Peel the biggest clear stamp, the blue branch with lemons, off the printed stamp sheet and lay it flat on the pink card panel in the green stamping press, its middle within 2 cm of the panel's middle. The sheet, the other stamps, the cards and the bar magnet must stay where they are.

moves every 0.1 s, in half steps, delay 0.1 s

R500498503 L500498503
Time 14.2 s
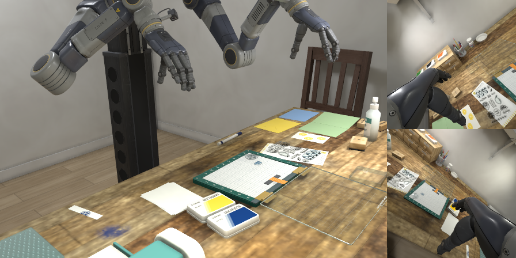C519 R487548489500600500572500431096t515488623i521606624m504606625r487607622l472604602e403541497 L585539517500600500427500569096t515512623i521394624m504394625r487393622l472396602e540544581

Rm500498500
Ri498500500m500481499r500489501l500498501
Ri496500500m500456485r500458494l502476507
Ri495500500m502446462r502437467l506446496
Rm502461457r503451448l507440468
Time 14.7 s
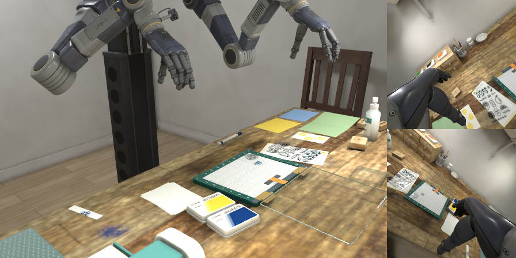C519 R487548489500600500572500431091t515488623i519605624m504582622r487588622l472597606e403541496 L585539517500600500427500569096t515512623i521394624m504394625r487393622l472396602e540544581

Ri498500500m502484470r502479458l505463455
Rl501490466
Rm500499494
Rt500501500i500499500m500500496r500501495l500501494
R512506505t500509501i500491501m500500497
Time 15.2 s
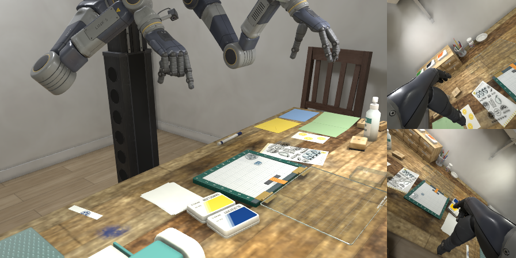C519 R487548489500600500572500431072t515488623i515605624m506544576r490539570l478538562e403541496 L585539517500600500427500569096t515512623i521394624m504394625r487393622l472396602e540544581

R532518506503500497500t500514501i500488501
R556532506504500495500t500514499i500485495
R574542509505500494500t500512493i500486489
R586546511507502492500t500513485i500487483 L500500503
R589548511507502492500t501510485i501491488e555514495
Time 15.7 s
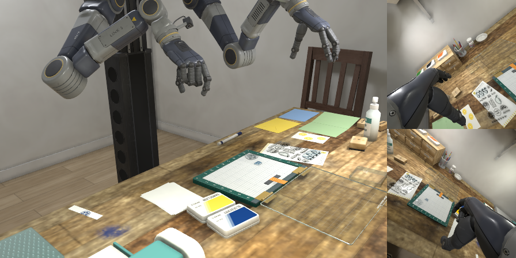C519 R501556490503600504572500431041t515508620i516583617m506544574r490540566l478539560e411544496 L585539517500600500427500569096t515512623i521394624m504394625r487393622l472396602e540544581

R589548511507500492500t500504491i500497494e554510496
R589548511505500491500t500501498i500501500e555512501
R589548511505502491500t500506498i501496499m500500498r500500498l501501499e555512501
R589548511506502490500t500503498i500498500m500499500r500499500l501500500e557508502
R589548511508502491500t500504499i500495499m500500499r500500499l500500499e557504502
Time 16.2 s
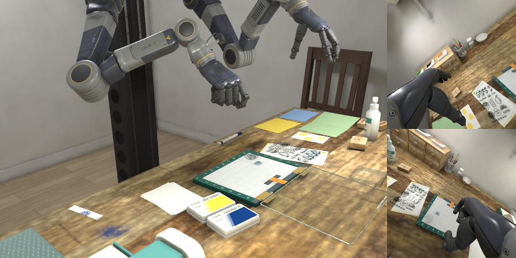C519 R526570493510599511572500430027t516518608i516575607m506544573r490540565l479539559e427547495 L585539517500600500427500569096t515512623i521394624m504394625r487393622l472396602e540544581

R587550510507502492500t500499499i500501500m500500501r500500501l500500501e558500503
R588548508505502491500t500499500e560498505
R590548510506500490500e563496504
R590548510506502490500e566494507
R588548508506502490500e569490510
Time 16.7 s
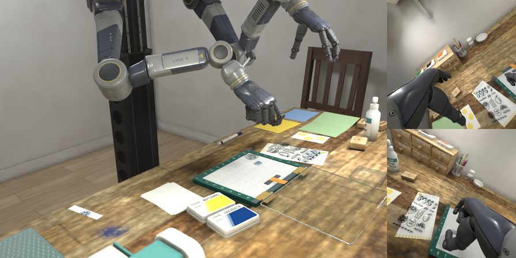C519 R551585496517597517571500430027t516518607i516575607m506544574r490540566l479539560e444546495 L586539518500600500427500569096t515512623i521394624m504394625r487393622l472396602e540544581

R588546508506502490500
R588546508506502490500
R583544509507502492500
R571540507
R559534506501502496500
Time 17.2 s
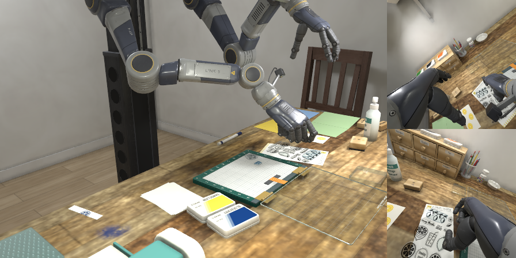C519 R575598499523595523571501429027t516518607i516576607m506544574r490540566l479539560e464543500 L586539518500600500427500569096t515512623i521394624m504394625r487393622l472396602e540544581

R544528504
R526516501501500496500
R511502499500500497500
R501498498
hold
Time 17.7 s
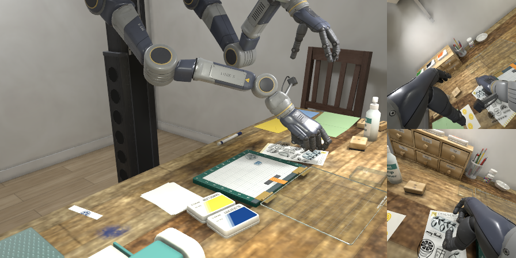C519 R584604499524594524571499429027t516518607i516576607m506544574r490540566l479539560e475539506 L586539518500600500427500569096t515512623i521394624m504394625r487393622l472396602e540544581

hold
hold
R496498502
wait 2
R497500503
R496510502
R494522500
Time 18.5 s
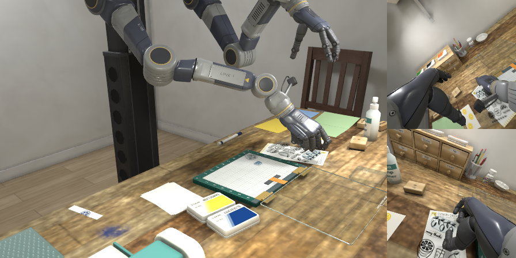C519 R584604499525594523570499429027t516518607i516576607m506544574r490540566l479539560e475539506 L586539518500600500427500569096t515512623i521394624m504394625r487393622l472396602e540544581

R496524502
R496520502
R496516502
R499512502
R497506500
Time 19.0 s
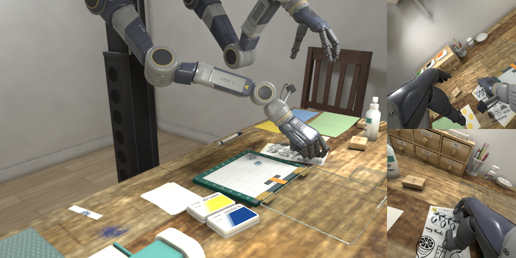C519 R583610499525594524570499429027t516518607i516576607m506544574r490540566l479539560e476540508 L586539518500600500427500569096t515512623i521394624m504394625r487393622l472396602e540544581

hold
R497498500
hold
Rt501505500i500496501
hold
Ri501495500
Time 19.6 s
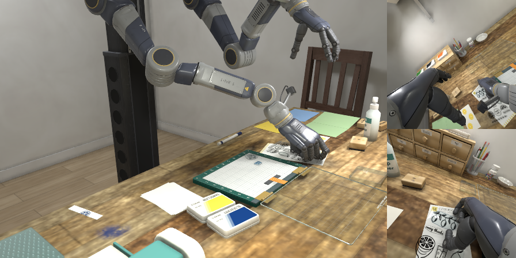C519 R583611499525594523570499429023t516520607i516574608m506544574r490540566l479539560e476540508 L586539518500600500427500569096t515512623i521394624m504394625r487393622l472396602e540544581

Ri501494500
Rt500501500
Rt500497500i500499500
Rt499500499i500499499m500500498r500500498l500500498
Rt499500499m500500497r500500497l500500497
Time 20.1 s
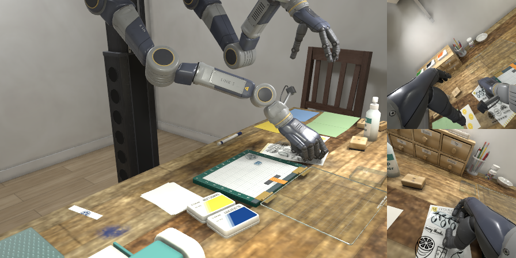C519 R583611499525594523570499429020t517521607i517569608m506544574r490540566l479539560e476540508 L586539518500600500427500569096t515512623i521394624m504394625r487393622l472396602e540544581

Rt500502499i500497499m500500497r500500497
Rm500500497r500501497l501501498
hold
R497494503l500500499
R499488502l500500499
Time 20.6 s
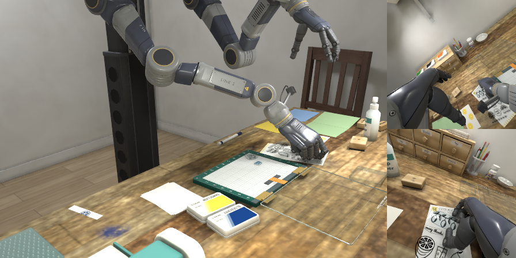C519 R583611499525594523570499429020t517522607i517569608m506544570r490541562l479540556e476540508 L586539518500600500427500569096t515512623i521394624m504394625r487393622l472396602e540544581

R497480500
R497474500e496492486
R497470503e496490486
R499470502
R497482503
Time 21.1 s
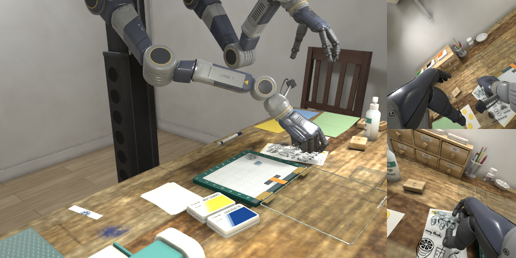C519 R583605499525594523570499429020t517522606i517569608m506544570r490541562l479540556e475539506 L586539518500600500427500569096t515512623i521394624m504394625r487393622l472396602e540544581

R497492500
R497498500
hold
R494498500
R478490489
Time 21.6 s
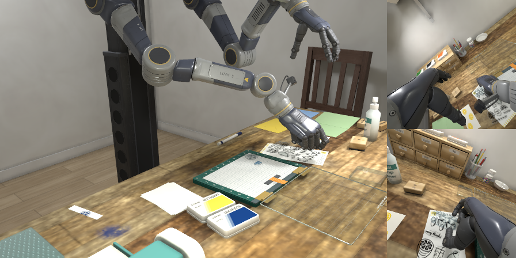C519 R583603499525594523570499429020t517522606i517569608m506544570r490541562l479540556e474539505 L586539518500600500427500569096t515512623i521394624m504394625r487393622l472396602e540544581

R457484476
R435480462
R419478453e420520467
R411484446e413518472
R410492445500498500500e415518481
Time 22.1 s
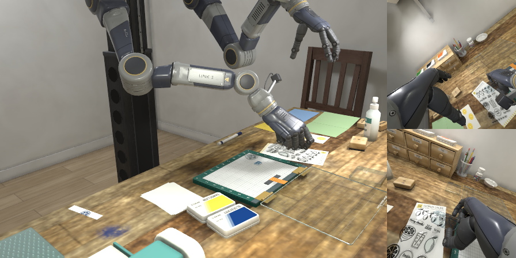C519 R570599491525594523570499429020t517522606i517569608m506544570r490541562l479540556e459544499 L586539518500600500427500569096t515512623i521394624m504394625r487393622l472396602e540544581

R409498446e417518488
R409498446502498501500e422514495
R410498445e425508501
R410500445e429504502
R410500445500498500500e431502503
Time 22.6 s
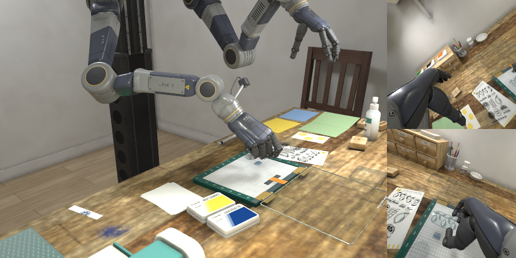C519 R543598474525594524571499430020t517522606i517569608m506544570r490541562l479540556e436549497 L586539518500600500427500569096t515512623i521394624m504394625r487393622l472396602e540544581

R411500446e436500503
R417506449e445498505
R429516456e459496507
R456530475
R484540491
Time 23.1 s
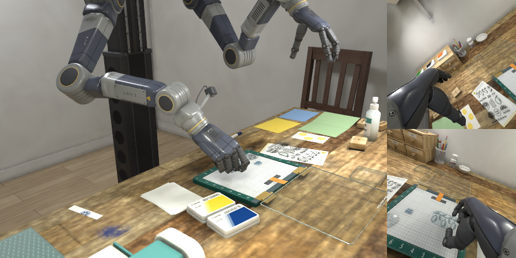C519 R521601460525594524572499430020t517522606i517569608m506544570r490541562l479540556e419549499 L585539517500600500427500569096t515512623i521394624m504394625r487393622l472396602e540544581

R497534500
R500522503
R500510503
hold
hold
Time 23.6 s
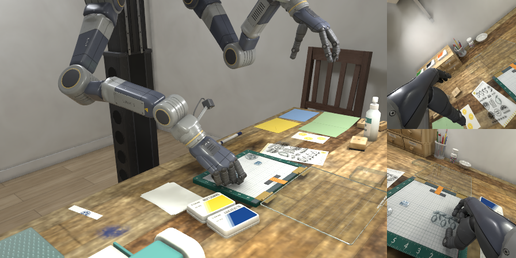C519 R520608459524594524572499430020t517522606i517569608m506544570r490541562l479540556e419550501 L585539517500600500427500569096t515512623i521394624m504394625r487393622l472396602e540544581

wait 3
R500498503
hold
hold
R500498503t499501500i500498499
Rt499500500i500499500
Rt500498500i500502500
Rt500497500i500503500
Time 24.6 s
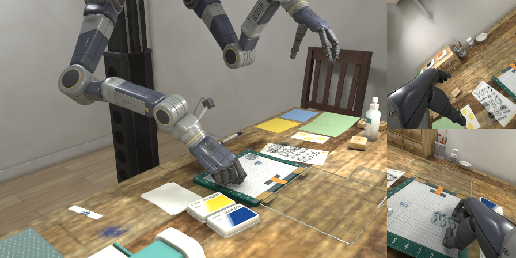C519 R520608460524594524572499430020t517522607i517569608m506544570r490541562l479540556e419550501 L585539517500600500427500569096t515512623i521394624m504394625r487393622l472396602e540544581

Rt499495500i499507500m500500501r500500501l500500501
Rt500498500m500500503r500500502l500500502
Rm500500503l500499502
Rm500500503r500500502l500499502
Rr500500502
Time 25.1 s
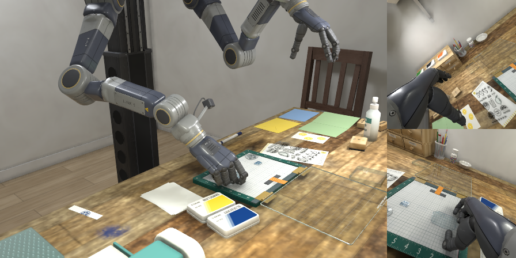C519 R520608460524594524572499430027t516518607i516576608m506543572r490541563l478539558e419550501 L585539517500600500427500569096t515512623i521394624m504394625r487393622l472396602e540544581

Rl501500502
Rr500499501
Rr500499501
hold
R499488502
R499470502
R495450506
R485434517e478492494
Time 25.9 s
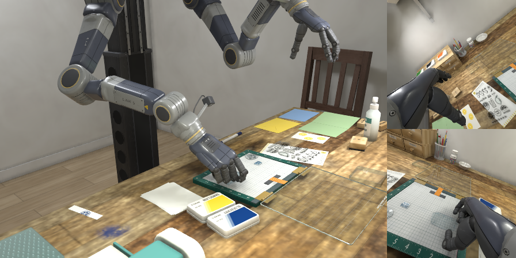C519 R520605459524594524572499430027t517518607i516576608m506543574r490540566l479539560e418550500 L585539517500600500427500569096t515512623i521394624m504394625r487393622l472396602e540544581

R476424524e469492499
R469420532e466494505
R471430530e472494505
R476448524
R485468517
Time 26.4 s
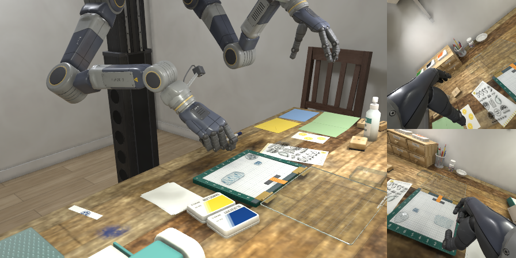C519 R514586465525594524571499430027t517518607i516576608m506543574r490540566l479539560e410549502 L585539517500600500427500569096t515512623i521394624m504394625r487393622l472396602e540544581

R495486509
hold
hold
hold
R519504511499506502500
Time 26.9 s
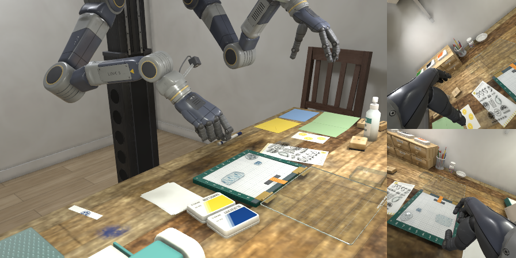C519 R512582467524594524572499430027t517518607i516576608m506543574r490540566l479539560e409548502 L585539517500600500427500569096t515512623i521394624m504394625r487393622l472396602e540544581

R541512523497514503500
R562520536497520503500
R577526543496526505500
R584528547493528505500e584514499
R585528548493528505500e589506496
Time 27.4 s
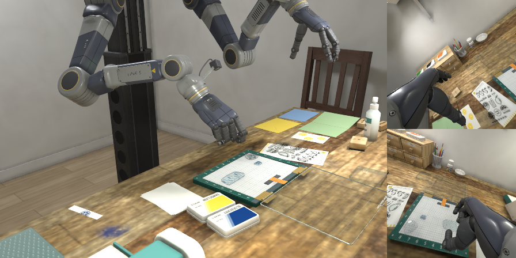C519 R525586474525595519561500421027t517518607i516576608m506543574r490540566l479539560e420553503 L585539517500600500427500569096t515512623i521394624m504394625r487393622l472396602e540544581

R584528547495530503500e597498495
R584528547496530505500
R587528547495530506500
R587528547493528505500
R583528548495526503500
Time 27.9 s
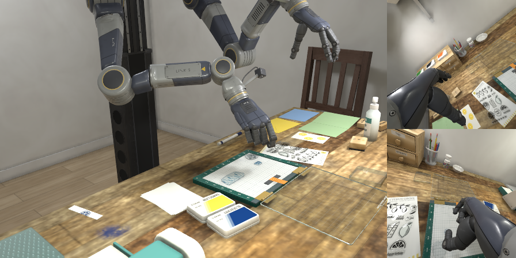C519 R546594484523597509539499408027t517518607i516576608m506543574r490540566l479539560e448551502 L585539517500600500427500569096t515512623i521394624m504394625r487393622l472396602e540544581

R575530545496524502500e610464530
R562532538497516500500e591466532
R547532528497508500500
R531532519500504500500
R521526513500502500500
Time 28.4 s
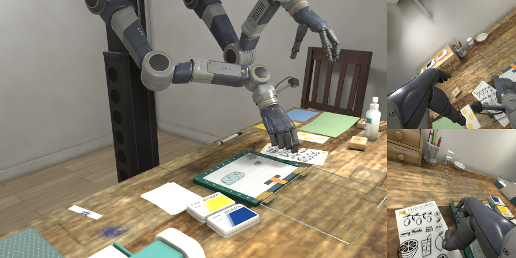C519 R568604495521598500519496402027t517518607i516576608m506543574r490540566l479539560e474543510 L586539518500600500427500569096t515512623i521394624m504394625r487393622l472396602e540544581

R510514506
hold
hold
hold
hold
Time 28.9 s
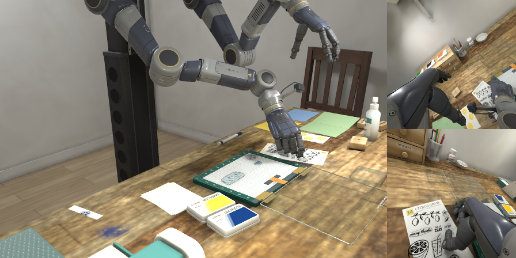C519 R571608497521598500518496402027t517518607i516576608m506543574r490540566l479539560e479542514 L586539518500600500427500569096t515512623i521394624m504394625r487393622l472396602e540544581

hold
R497500500
R496500499
hold
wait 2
R499504502
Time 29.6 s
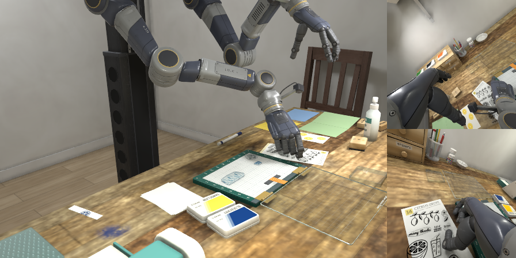C519 R571608497521598500518496402027t517518607i516576608m506543574r490540566l479539560e478542514 L586539518500600500427500569096t515512623i521394624m504394625r487393622l472396602e540544581

R499508502
R499510502
R499510502
R499506502
Ri500500499
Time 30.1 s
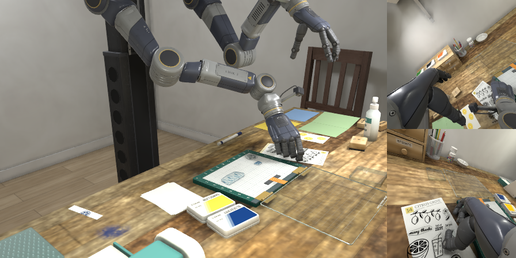C519 R571610497521598500518496402027t517518606i516576608m506543574r490540566l479539560e479542515 L586539518500600500427500569096t515512623i521394624m504394625r487393622l472396602e540544581

Rt499500500
hold
hold
R500500500
R500502500
Rt500499500
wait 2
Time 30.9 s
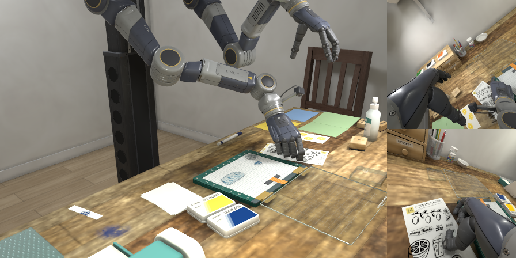C519 R571610497521598500518496402027t516518606i516576607m506543574r490540566l479539560e479542515 L586539518500600500427500569096t515512623i521394624m504394625r487393622l472396602e540544581

R497500500
R496498502
R496496502
R497494500t501500500
R499494502
hold
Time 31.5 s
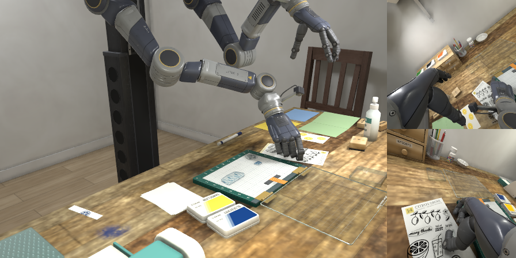C519 R571610497521598500518496402027t516517606i516576607m506543574r490540566l479539560e479542515 L586539518500600500427500569096t515512623i521394624m504394625r487393622l472396602e540544581

hold
hold
R497498500
R497496500
R496494499
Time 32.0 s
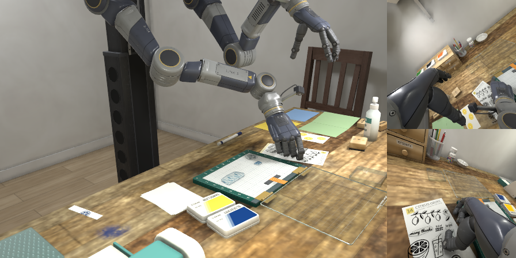C519 R571610497521598500518496402027t517518606i516576607m506543574r490540566l479539560e479542515 L586539518500600500427500569096t515512623i521394624m504394625r487393622l472396602e540544581

R494492498
R494490498
R496490499
R495490496
R495492496
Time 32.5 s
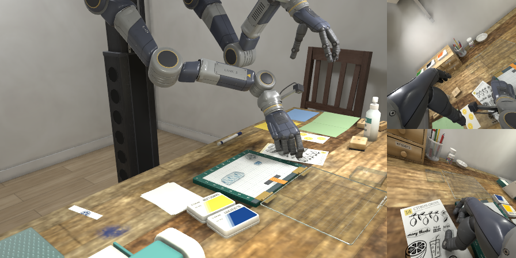C519 R571608496521598500518496402027t517518606i516576607m506543574r490540566l479539560e478542514 L586539518500600500427500569096t515512623i521394624m504394625r487393622l472396602e540544581

R494492498
R494494498
hold
hold
hold
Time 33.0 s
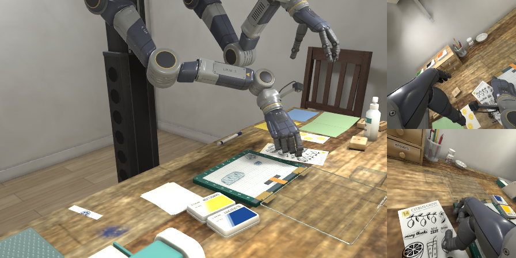C519 R570607495521598500518496402027t517518606i516576607m506543574r490540566l479539560e477542513 L586539518500600500427500569096t515512623i521394624m504394625r487393622l472396602e540544581

hold
hold
hold
hold
hold
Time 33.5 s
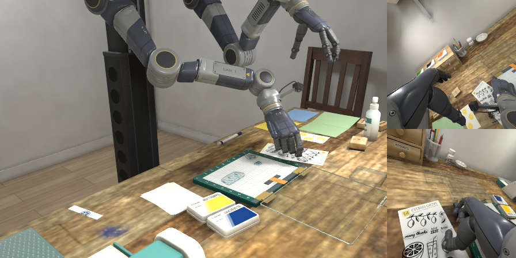C519 R570607495521598500518496402027t517518606i516576607m506543574r490540566l479539560e477542513 L586539518500600500427500569096t515512623i521394624m504394625r487393622l472396602e540544581

hold
hold
hold
hold
hold
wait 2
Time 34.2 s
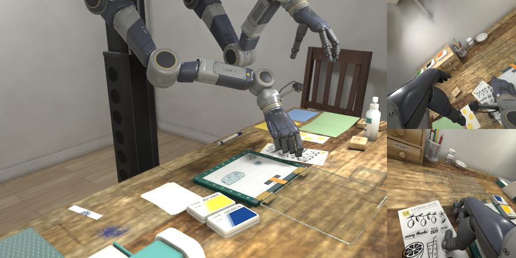C519 R570607495521598500518496402027t517518606i516576607m506543574r490540566l479539560e477542513 L586539518500600500427500569096t515512623i521394624m504394625r487393622l472396602e540544581

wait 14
R496496505
R495492506
R493492505
R493492505
R493492508
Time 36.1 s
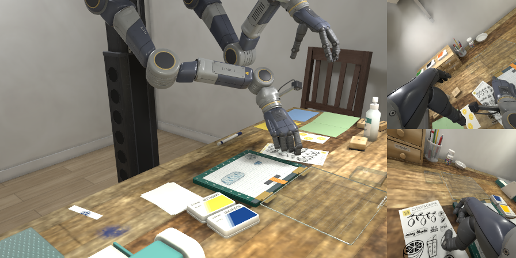C519 R569605496521598500518496402027t517518606i516576607m506543574r490540566l479539560e476543512 L586539518500600500427500569096t515512623i521394624m504394625r487393622l472396602e540544581

R493494508
R496496505
hold
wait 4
R502500501500496500500
R503504503500492500500
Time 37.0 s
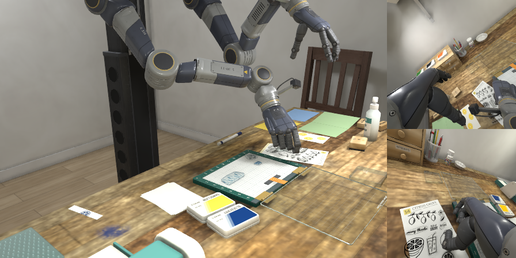C519 R569604497521598500518496402027t517518606i516576607m506543574r490540566l479539560e475543512 L586539518500600500427500569096t515512623i521394624m504394625r487393622l472396602e540544581

R504506501500492500500
R504506501500492500500
R506504502500490500500
R504504501500490500500
R504508501500492497500
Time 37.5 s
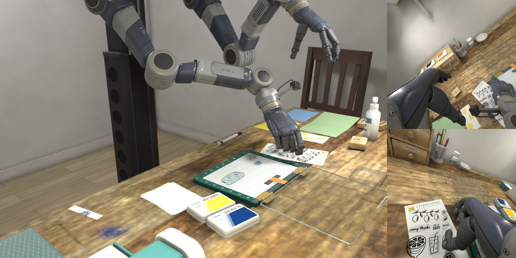C519 R570606497521598501526496404027t517518606i516576607m506543574r490540566l479539560e475543512 L586539518500600500427500569096t515512623i521394624m504394625r487393622l472396602e540544581

R503512500
R501512498500498500500
R502508501
R499508502
R499506502
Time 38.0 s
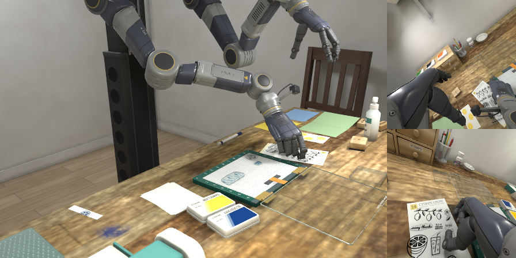C519 R572609497521598502530496405027t517518606i516576607m506543574r490540566l479539560e476543513 L586539518500600500427500569096t515512623i521394624m504394625r487393622l472396602e540544581

R497504500500506500500
R496500499500512500500
R493498499500514500500t499500500
R493498502500514500500
R494498500500514500500
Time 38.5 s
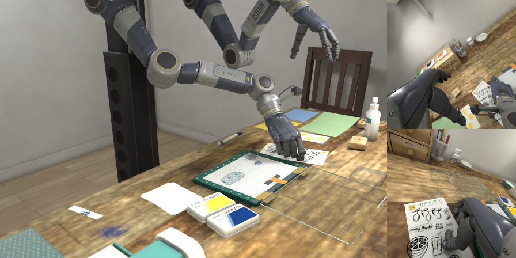C519 R571610497521598501523496403027t517518606i516576607m506543574r490540566l479539560e477543514 L586539518500600500427500569096t515512623i521394624m504394625r487393622l472396602e540544581

R494498500500512500500
hold
R497498500498502499500
hold
R497500500500500500500
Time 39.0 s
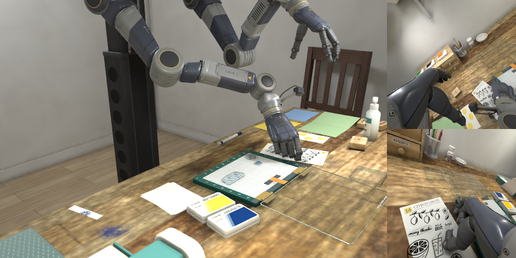C519 R570610497521598499515496401027t516518606i516576607m506543574r490540566l479539560e479542516 L586539518500600500427500569096t515512623i521394624m504394625r487393622l472396602e540544581

hold
R497498500
R499496502
R499494502
R499492502
R497494500
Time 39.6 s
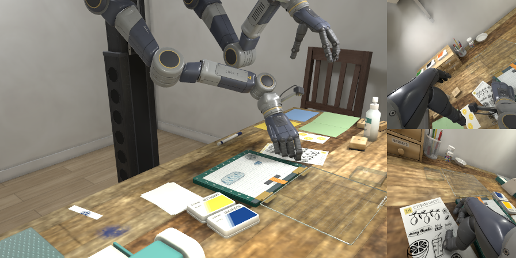C519 R571610497521598499515496401027t516518606i516576607m506543574r490540566l479539560e479542516 L586539518500600500427500569096t515512623i521394624m504394625r487393622l472396602e540544581

hold
hold
hold
R497486500e502492491
R494472498e496494483
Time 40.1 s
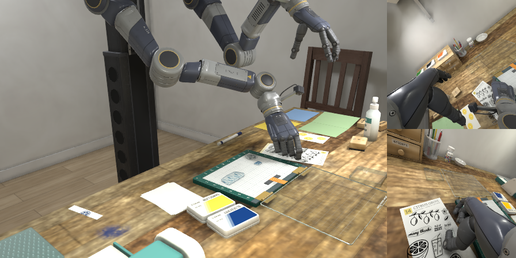C519 R570609497521598499515496401027t516518606i516576607m506543574r490540566l479539560e479542515 L586539518500600500427500569096t515512623i521394624m504394625r487393622l472396602e540544581

R494466495
R491468492501496498500
R487476481503490497500
R481488473502484494500
R480496472504482493500
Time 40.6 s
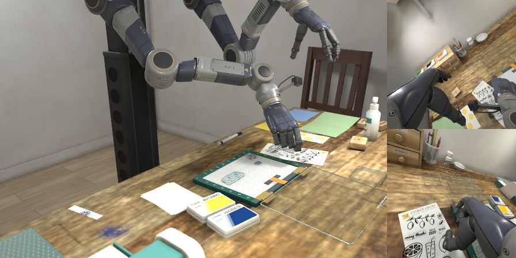C519 R569602494522597500518496402027t516518606i516576607m506543574r490540566l479539560e474543510 L586539518500600500427500569096t515512623i521394624m504394625r487393622l472396602e540544581

R481498470505482491500
R481496470505480491500
R481496470504480493500
R481496470504482493500
R481496470504482493500e461504481
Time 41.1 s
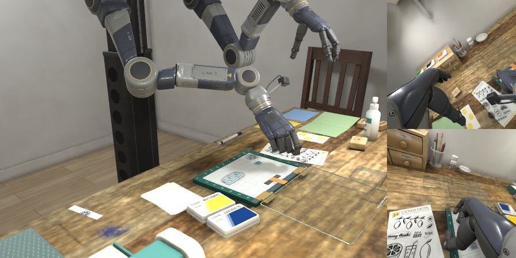C519 R564601486528595509536498407027t516518606i516576607m506543574r490540566l479539560e460547504 L586539518500600500427500569096t515512623i521394624m504394625r487393622l472396602e540544581

R478502473502488494500e466502484
R479506476503494497500
R486504488
hold
R499498502
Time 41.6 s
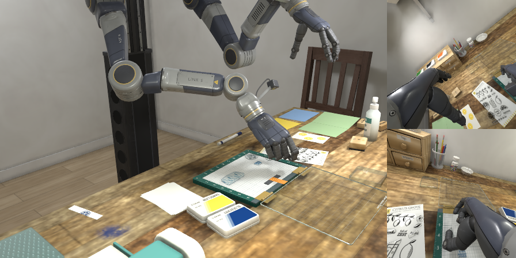C519 R560602480531594514545499410027t516518606i516576607m506543574r490540566l479539560e452549501 L585539517500600500427500569096t515512623i521394624m504394625r487393622l472396602e540544581

hold
hold
hold
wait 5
R500508500
R500518500
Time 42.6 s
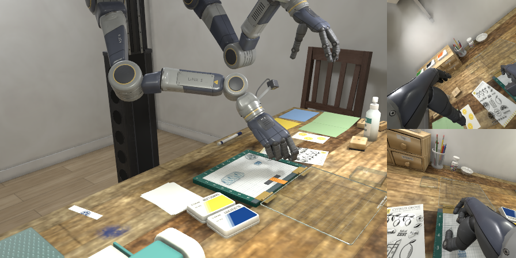C519 R559602480531594514545499410027t516518606i516576607m506543574r490540566l479539560e452549501 L586539518500600500427500569096t515512623i521394624m504394625r487393622l472396602e540544581

R502518501
R500514503
R500510503
R500510503
R500508503
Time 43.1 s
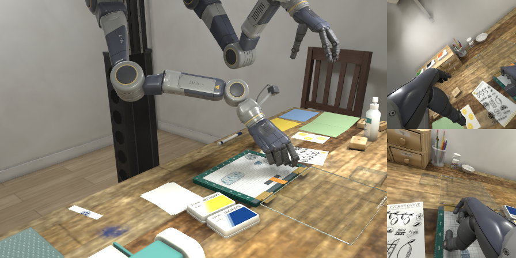C519 R560606479531594515545499410027t516518606i516576607m506543574r490540566l479539560e453549502 L586539518500600500427500569096t515512623i521394624m504394625r487393622l472396602e540544581

R499506502
R499502502
hold
hold
hold
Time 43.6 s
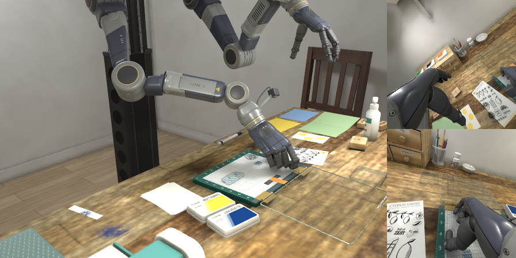C519 R560608480531594514544499410027t516518606i516576607m506543574r490540566l479539560e454549502 L586539518500600500427500569096t515512623i521394624m504394625r487393622l472396602e540544581

hold
R502498504
R503498505
R505498507
R505498507
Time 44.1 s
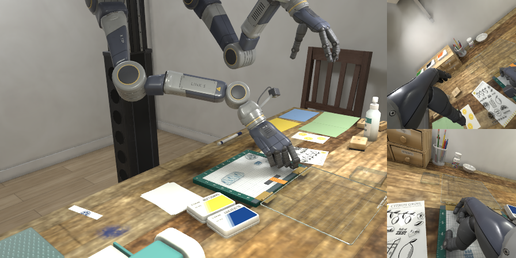C519 R561608480531594515545499410027t516518606i516576607m506543574r490540566l479539560e454549502 L586539518500600500427500569096t515512623i521394624m504394625r487393622l472396602e540544581

R506498505
R506498505
R506498508t501500500
R506500508
hold
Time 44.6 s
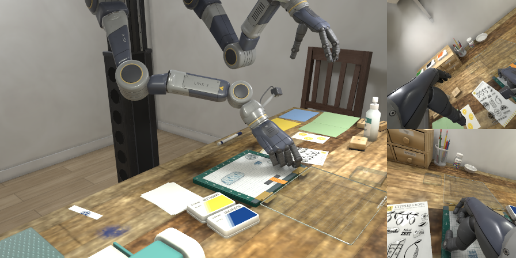C519 R563608482531594515545499411027t516518606i516576607m506543574r490540566l479539560e456549503 L585539518500600500427500569096t515512623i521394624m504394625r487393622l472396602e540544581

hold
hold
R500482506
R505468510498498499500
R509472514498488499500
R511484518500476500500e503486484
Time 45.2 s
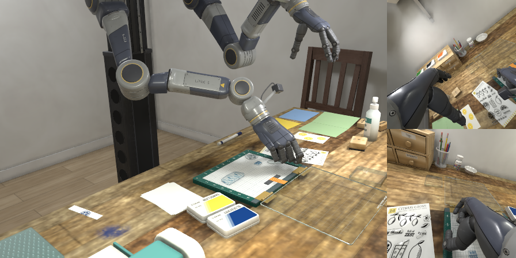C519 R564605483531594514545499411027t516518606i516576607m506543574r490540566l479539560e457548503 L586539518500600500427500569096t515512623i521394624m504394625r487393622l472396602e540544581

R513494522500470500500e505484483
R513498522500468500500e508484485
R513498525500468500500e509484487
R513498525500468500500
R513498525500468500500
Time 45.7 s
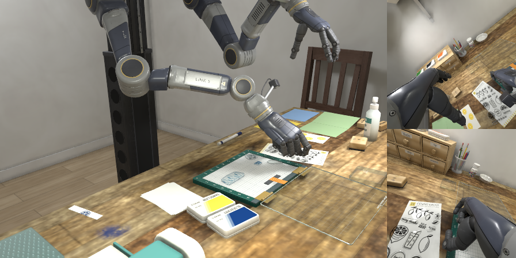C519 R568603489526594522567498426027t516518606i516576607m506543574r490540566l479539560e457545499 L586539517500600500427500569096t515512623i521394624m504394625r487393622l472396602e540544581

R513498525500468500500
R514498523498468499500
R514498523498468499500
R514498523500468500500
R514498526501470498500
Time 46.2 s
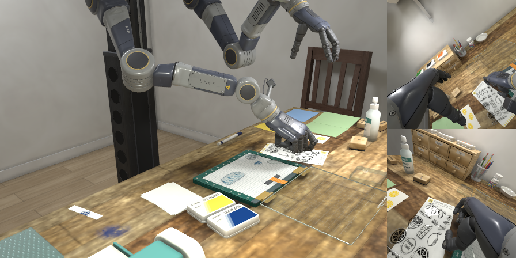C519 R572603495519594528587498450027t516518606i516576607m506543574r490540566l479539560e462540496 L586539518500600500427500569096t515512623i521394624m504394625r487393622l472396602e540544581

R513502525500472497500
R511510523498474499500
R510520516500482500500
R505526510
R499518507
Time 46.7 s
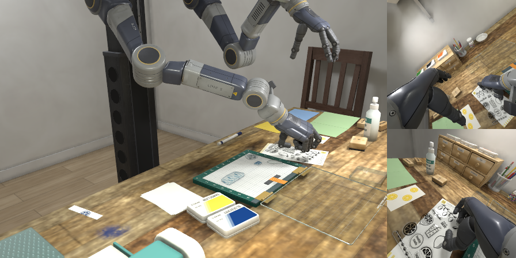C519 R576605501512594532596498472027t516518606i516576607m506543574r490540566l479539560e469538500 L586539518500600500427500569096t515512623i521394624m504394625r487393622l472396602e540544581

R497506503
hold
hold
R496502502
R496508502
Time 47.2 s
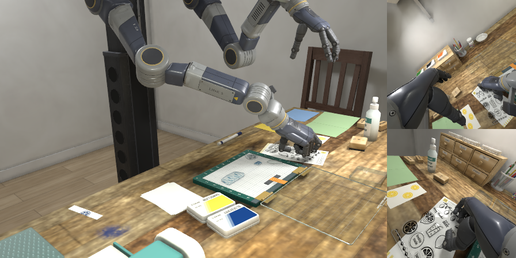C519 R576608501512594532596497473027t516518606i516576607m506543574r490540566l479539560e470539501 L586539518500600500427500569096t515512623i521394624m504394625r487393622l472396602e540544581

R497510500
R497508500
R496504502
R497500503
hold
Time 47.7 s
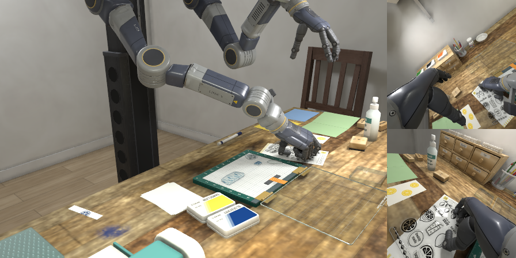C519 R576611501511594532596498473027t516518606i516576607m506543574r490540566l479539560e471540502 L586539518500600500427500569096t515512623i521394624m504394625r487393622l472396602e540544581

hold
hold
hold
R497496503
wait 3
R500498500
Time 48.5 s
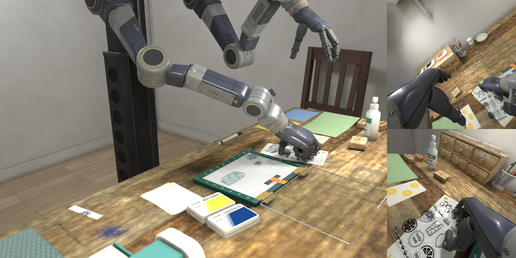C519 R576611501512594532596498473027t516518606i516576607m506543574r490540566l479539560e471540502 L586539518500600500427500569096t515512623i521394624m504394625r487393622l472396602e540544581

R503498500500502500500
R505498497500514500500e504490495
R504498493500526500500
R502496491500530500500
R504496493500530500500
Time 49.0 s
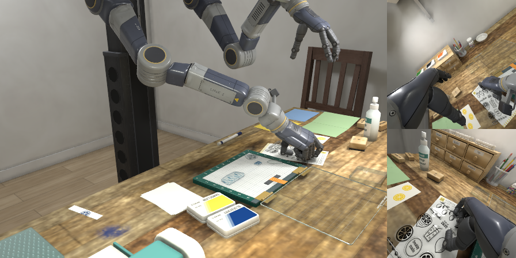C519 R577611500515594531592498461027t516518606i516576607m506543574r490540566l479539560e471538501 L586539518500600500427500569096t515512623i521394624m504394625r487393622l472396602e540544581

R502496494498520499500
hold
R493500505
R492500506
R493498505
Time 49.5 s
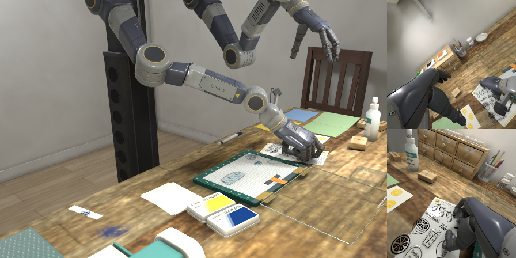C519 R578611499519594528587497450027t516518606i516576607m506543574r490540566l479539560e470538500 L586539518500600500427500569096t515512623i521394624m504394625r487393622l472396602e540544581

hold
R497498503
hold
R497496503t500504500i500496500
R496482502t501505500i501495500
R493466502
R489462501500506500500i500497500
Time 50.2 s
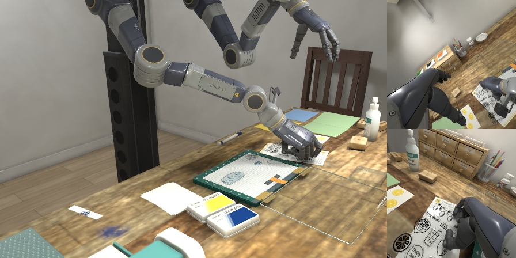C519 R577609499519594528587497450023t516521606i517573607m506543574r490540566l479539560e469538499 L586539518500600500427500569096t515512623i521394624m504394625r487393622l472396602e540544581

R484468500502516501500t500501500
R480482496502524501500t500501500
R477492490500530500500t499500500i500499500e480514498
R475496489500532500500t500503499i501496499m500500499r500500499l500500499e480516504
R475496489500534500500t500501500i500499500m500500501r500501500e485518511
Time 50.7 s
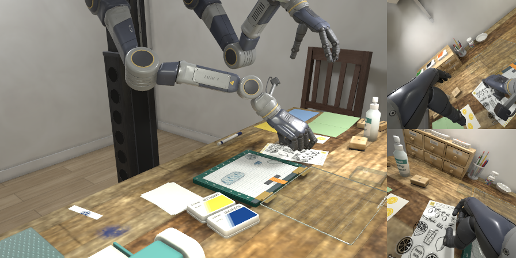C519 R573603498523594525577498436018t517523606i517570607m506543574r490540566l479539560e463540497 L586539518500600500427500569096t515512623i521394624m504394625r487393622l472396602e540544581

R475498489500534500500i500501500m500500501l500499500
R477498490502534501500r500500501l500500501
R477498490502534501500
R475498492500532500500i500500501
R477496490500532500500
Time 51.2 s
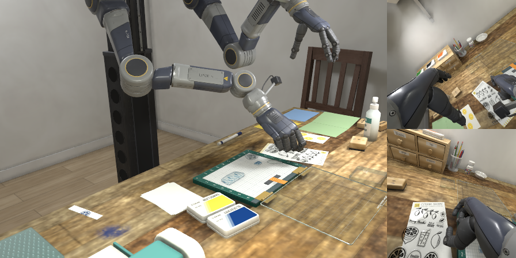C519 R568602494529594518555499417017t517524606i517569607m506543574r490540566l479539560e459546501 L586539518500600500427500569096t515512623i521394624m504394625r487393622l472396602e540544581

R475496489500532500500
R477496490500534500500
R477498490500534500500e510502506
R477498490500532500500
R477498490502532501500
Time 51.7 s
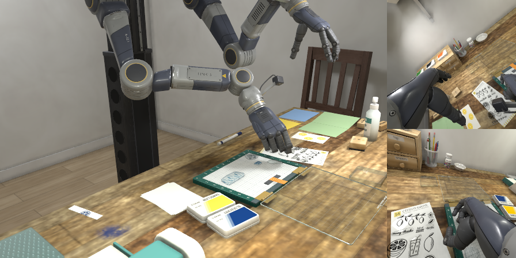C519 R561602490534594507523499403017t517524606i517569608m506543574r490540566l479539560e458549504 L586539518500600500427500569096t515512623i521394624m504394625r487393622l472396602e540544581

R477498490502532501500
R478502489499528502500
R482514490499516502500
R485524490500506500500
R490518494500502500500
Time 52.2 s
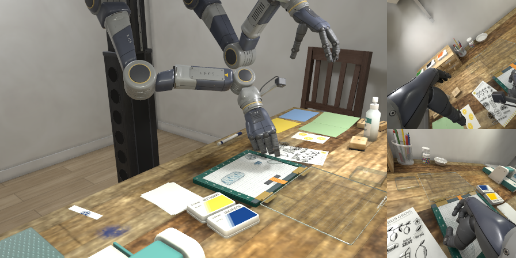C519 R555603487534594498498499400017t517524606i517569608m506543574r490540566l479539560e460550506 L586539518500600500427500569096t515512623i521394624m504394625r487393622l472396602e540544581

hold
hold
hold
R500504500
R501512498
R500512500
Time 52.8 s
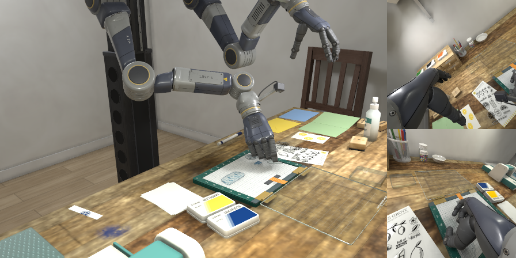C519 R554606486534594498497499400017t517524606i517569608m506543574r490540566l479539560e459550507 L586539518500600500427500569096t515512623i521394624m504394625r487393622l472396602e540544581

R500508503
R499504502
hold
hold
hold
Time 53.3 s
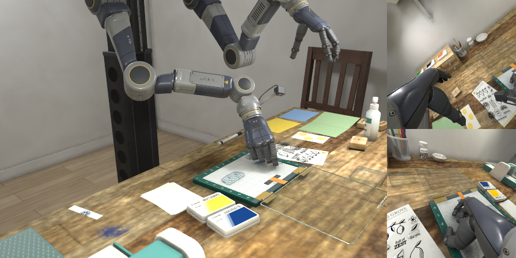C519 R554608486534594498497499400017t517524606i517569608m506543574r490540566l479539560e460550507 L586539518500600500427500569096t515512623i521394624m504394625r487393622l472396602e540544581

R499500502
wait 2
Rt500504500i500495500
Rt501505500
Ri501495500
hold
Rt500499500i501498499m500500499r500500499l500500499
Rt499499499m500500498r500500498l500500498
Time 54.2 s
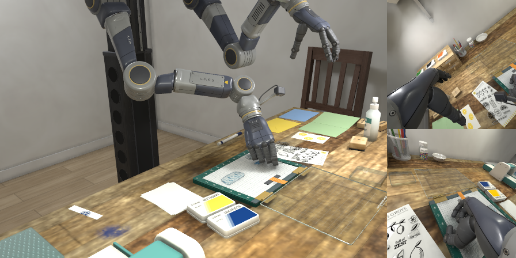C519 R554608486534594498497499400011t518528607i518565609m506543574r490540566l479539560e460550508 L586539518500600500427500569096t515512623i521394624m504394625r487393622l472396602e540544581

Rt500500499i500497498m500500497r500500497l500500497
Rt500501499i500498499m500500497r500500497
Rl501501498
R499494502m500500498r500501498
R499488502i500497499
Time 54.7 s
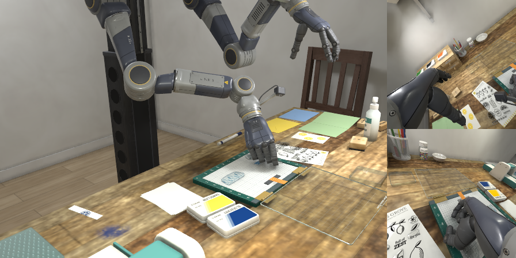C519 R555608486534594498497499400012t517527606i518564608m506543571r490540563l479539557e460550508 L586539518500600500427500569096t515512623i521394624m504394625r487393622l472396602e540544581

R499480502
R497476500
R497474500e502492489
R499474502
R500482500
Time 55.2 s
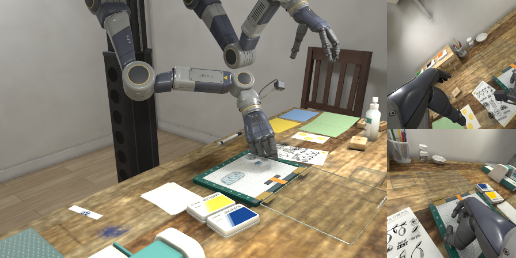C519 R554603486534594498497499400012t518527606i518564608m506543569r490541562l479540556e459550506 L586539518500600500427500569096t515512623i521394624m504394625r487393622l472396602e540544581

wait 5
R499500502
hold
hold
R504500511500508500500
R510498522501516498500
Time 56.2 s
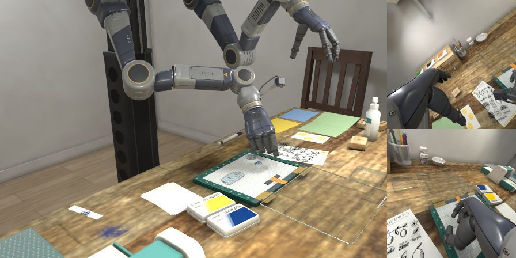C519 R555601486534594498497499400012t518527606i518564608m506543569r490541562l479540556e459549506 L586539518500600500427500569096t515512623i521394624m504394625r487393622l472396602e540544581

R515498529503522500500
R516496533503526500500
R518496537501526498500
R518498537501526498500
R518498537503528500500
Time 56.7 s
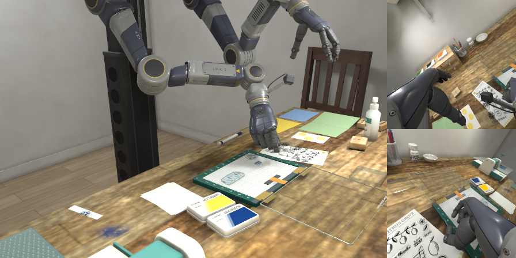C519 R559601493534594493476501403012t518527606i518564608m506543569r490541562l479540556e471547511 L586539518500600500427500569096t515512623i521394624m504394625r487393622l472396602e540544581

R518498537503528500500
R518498537503526500500
R515502534503526500500
R510514525501520498500
R504528517501512498500
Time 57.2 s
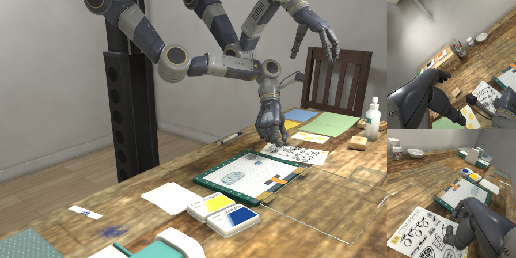C519 R564602503532594487452504413012t518527606i518564608m506543569r490541562l479540556e485540522 L586539518500600500427500569096t515512623i521394624m504394625r487393622l472396602e540544581

R502532507
R499530502
R497522500
R497514500
hold
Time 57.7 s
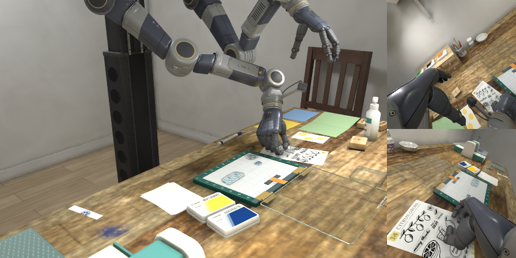C519 R565610505531594485447504415012t518527606i518564608m506543569r490541562l479540556e490538529 L586539518500600500427500569096t515512623i521394624m504394625r487393622l472396602e540544581

hold
hold
hold
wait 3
R494498500
hold
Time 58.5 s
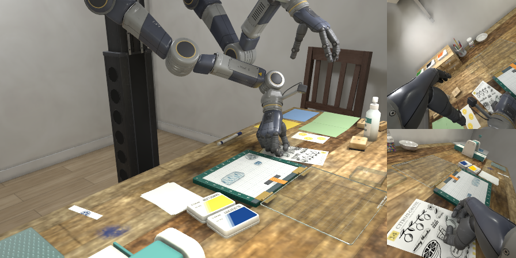C519 R565611505531594485447504415012t518527606i518564608m506543569r490541562l479540556e490537530 L586539518500600500427500569096t515512623i521394624m504394625r487393622l472396602e540544581

hold
hold
Ri500499500
Rt499500500i500499500
Rt500498500i500502500
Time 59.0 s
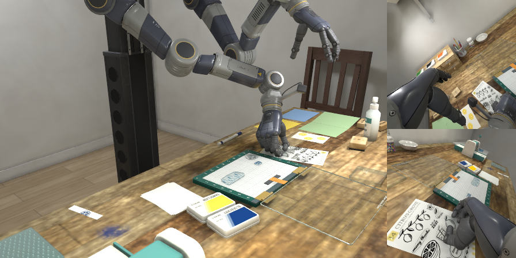C519 R565611505531594485447504415012t518527606i518564608m506543569r490541562l479540556e489538529 L586539518500600500427500569096t515512623i521394624m504394625r487393622l472396602e540544581

Rt500497500i500503500
Rt500497500i499505500m500500501r500500501
Rt500499500m500500503r500500502l500500502
Rm500500504
Rr500500502
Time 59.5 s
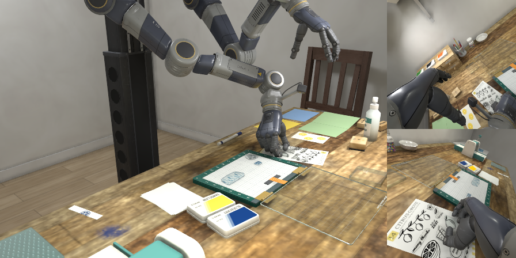C519 R565611505531594485447504415017t517524606i517569608m506543571r491541563l479540557e490538529 L586539518500600500427500569096t515512623i521394624m504394625r487393622l472396602e540544581

Rm500500502r500500502l500499501
hold
Rr500499501l500499501
hold
Rl500500501
R497488500
R497472500
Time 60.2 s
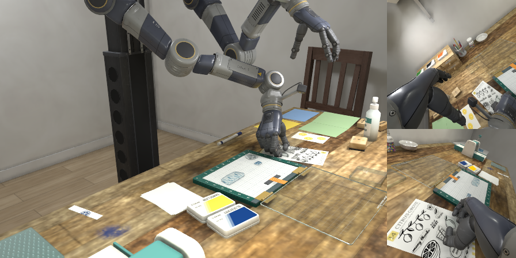C519 R565610505531594485447505415017t517524606i517569608m506543574r491540566l479539559e490538529 L586539518500600500427500569096t515512623i521394624m504394625r487393622l472396602e540544581

R489456498
R476444497e476512458
R457438494
R441434491
R431434490
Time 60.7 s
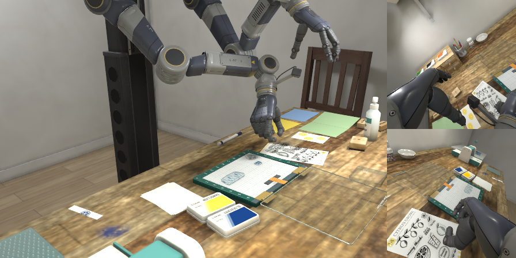C519 R559596504531594486447505415017t517524606i517569608m506543574r491540566l479539560e483541520 L586539518500600500427500569096t515512623i521394624m504394625r487393622l472396602e540544581

R431438490
R441448491
R457460494
R473476498
R487490499
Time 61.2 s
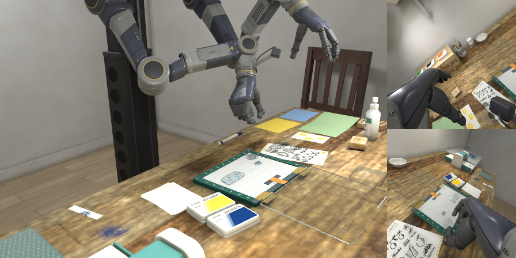C519 R544582502532594486447505415017t517524606i517570608m506543574r491540566l479539560e469548512 L585539518500600500427500569096t515512623i521394624m504394625r487393622l472396602e540544581

R497498500
hold
hold
hold
hold
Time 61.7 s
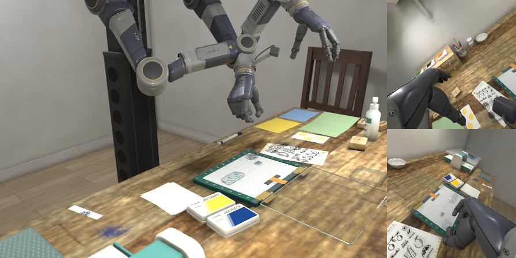C519 R543582501531594485447505415017t517524606i517570608m506543574r491540566l479539560e468548512 L586539518500600500427500569096t515512623i521394624m504394625r487393622l472396602e540544581

hold
hold
hold
hold
hold
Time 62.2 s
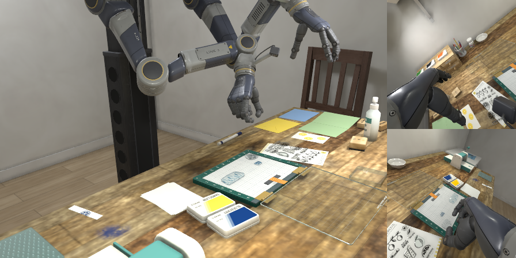C519 R543582501531594485447505415017t517524606i517570608m506543574r491540566l479539560e469548512 L586539518500600500427500569096t515512623i521394624m504394625r487393622l472396602e540544581

done
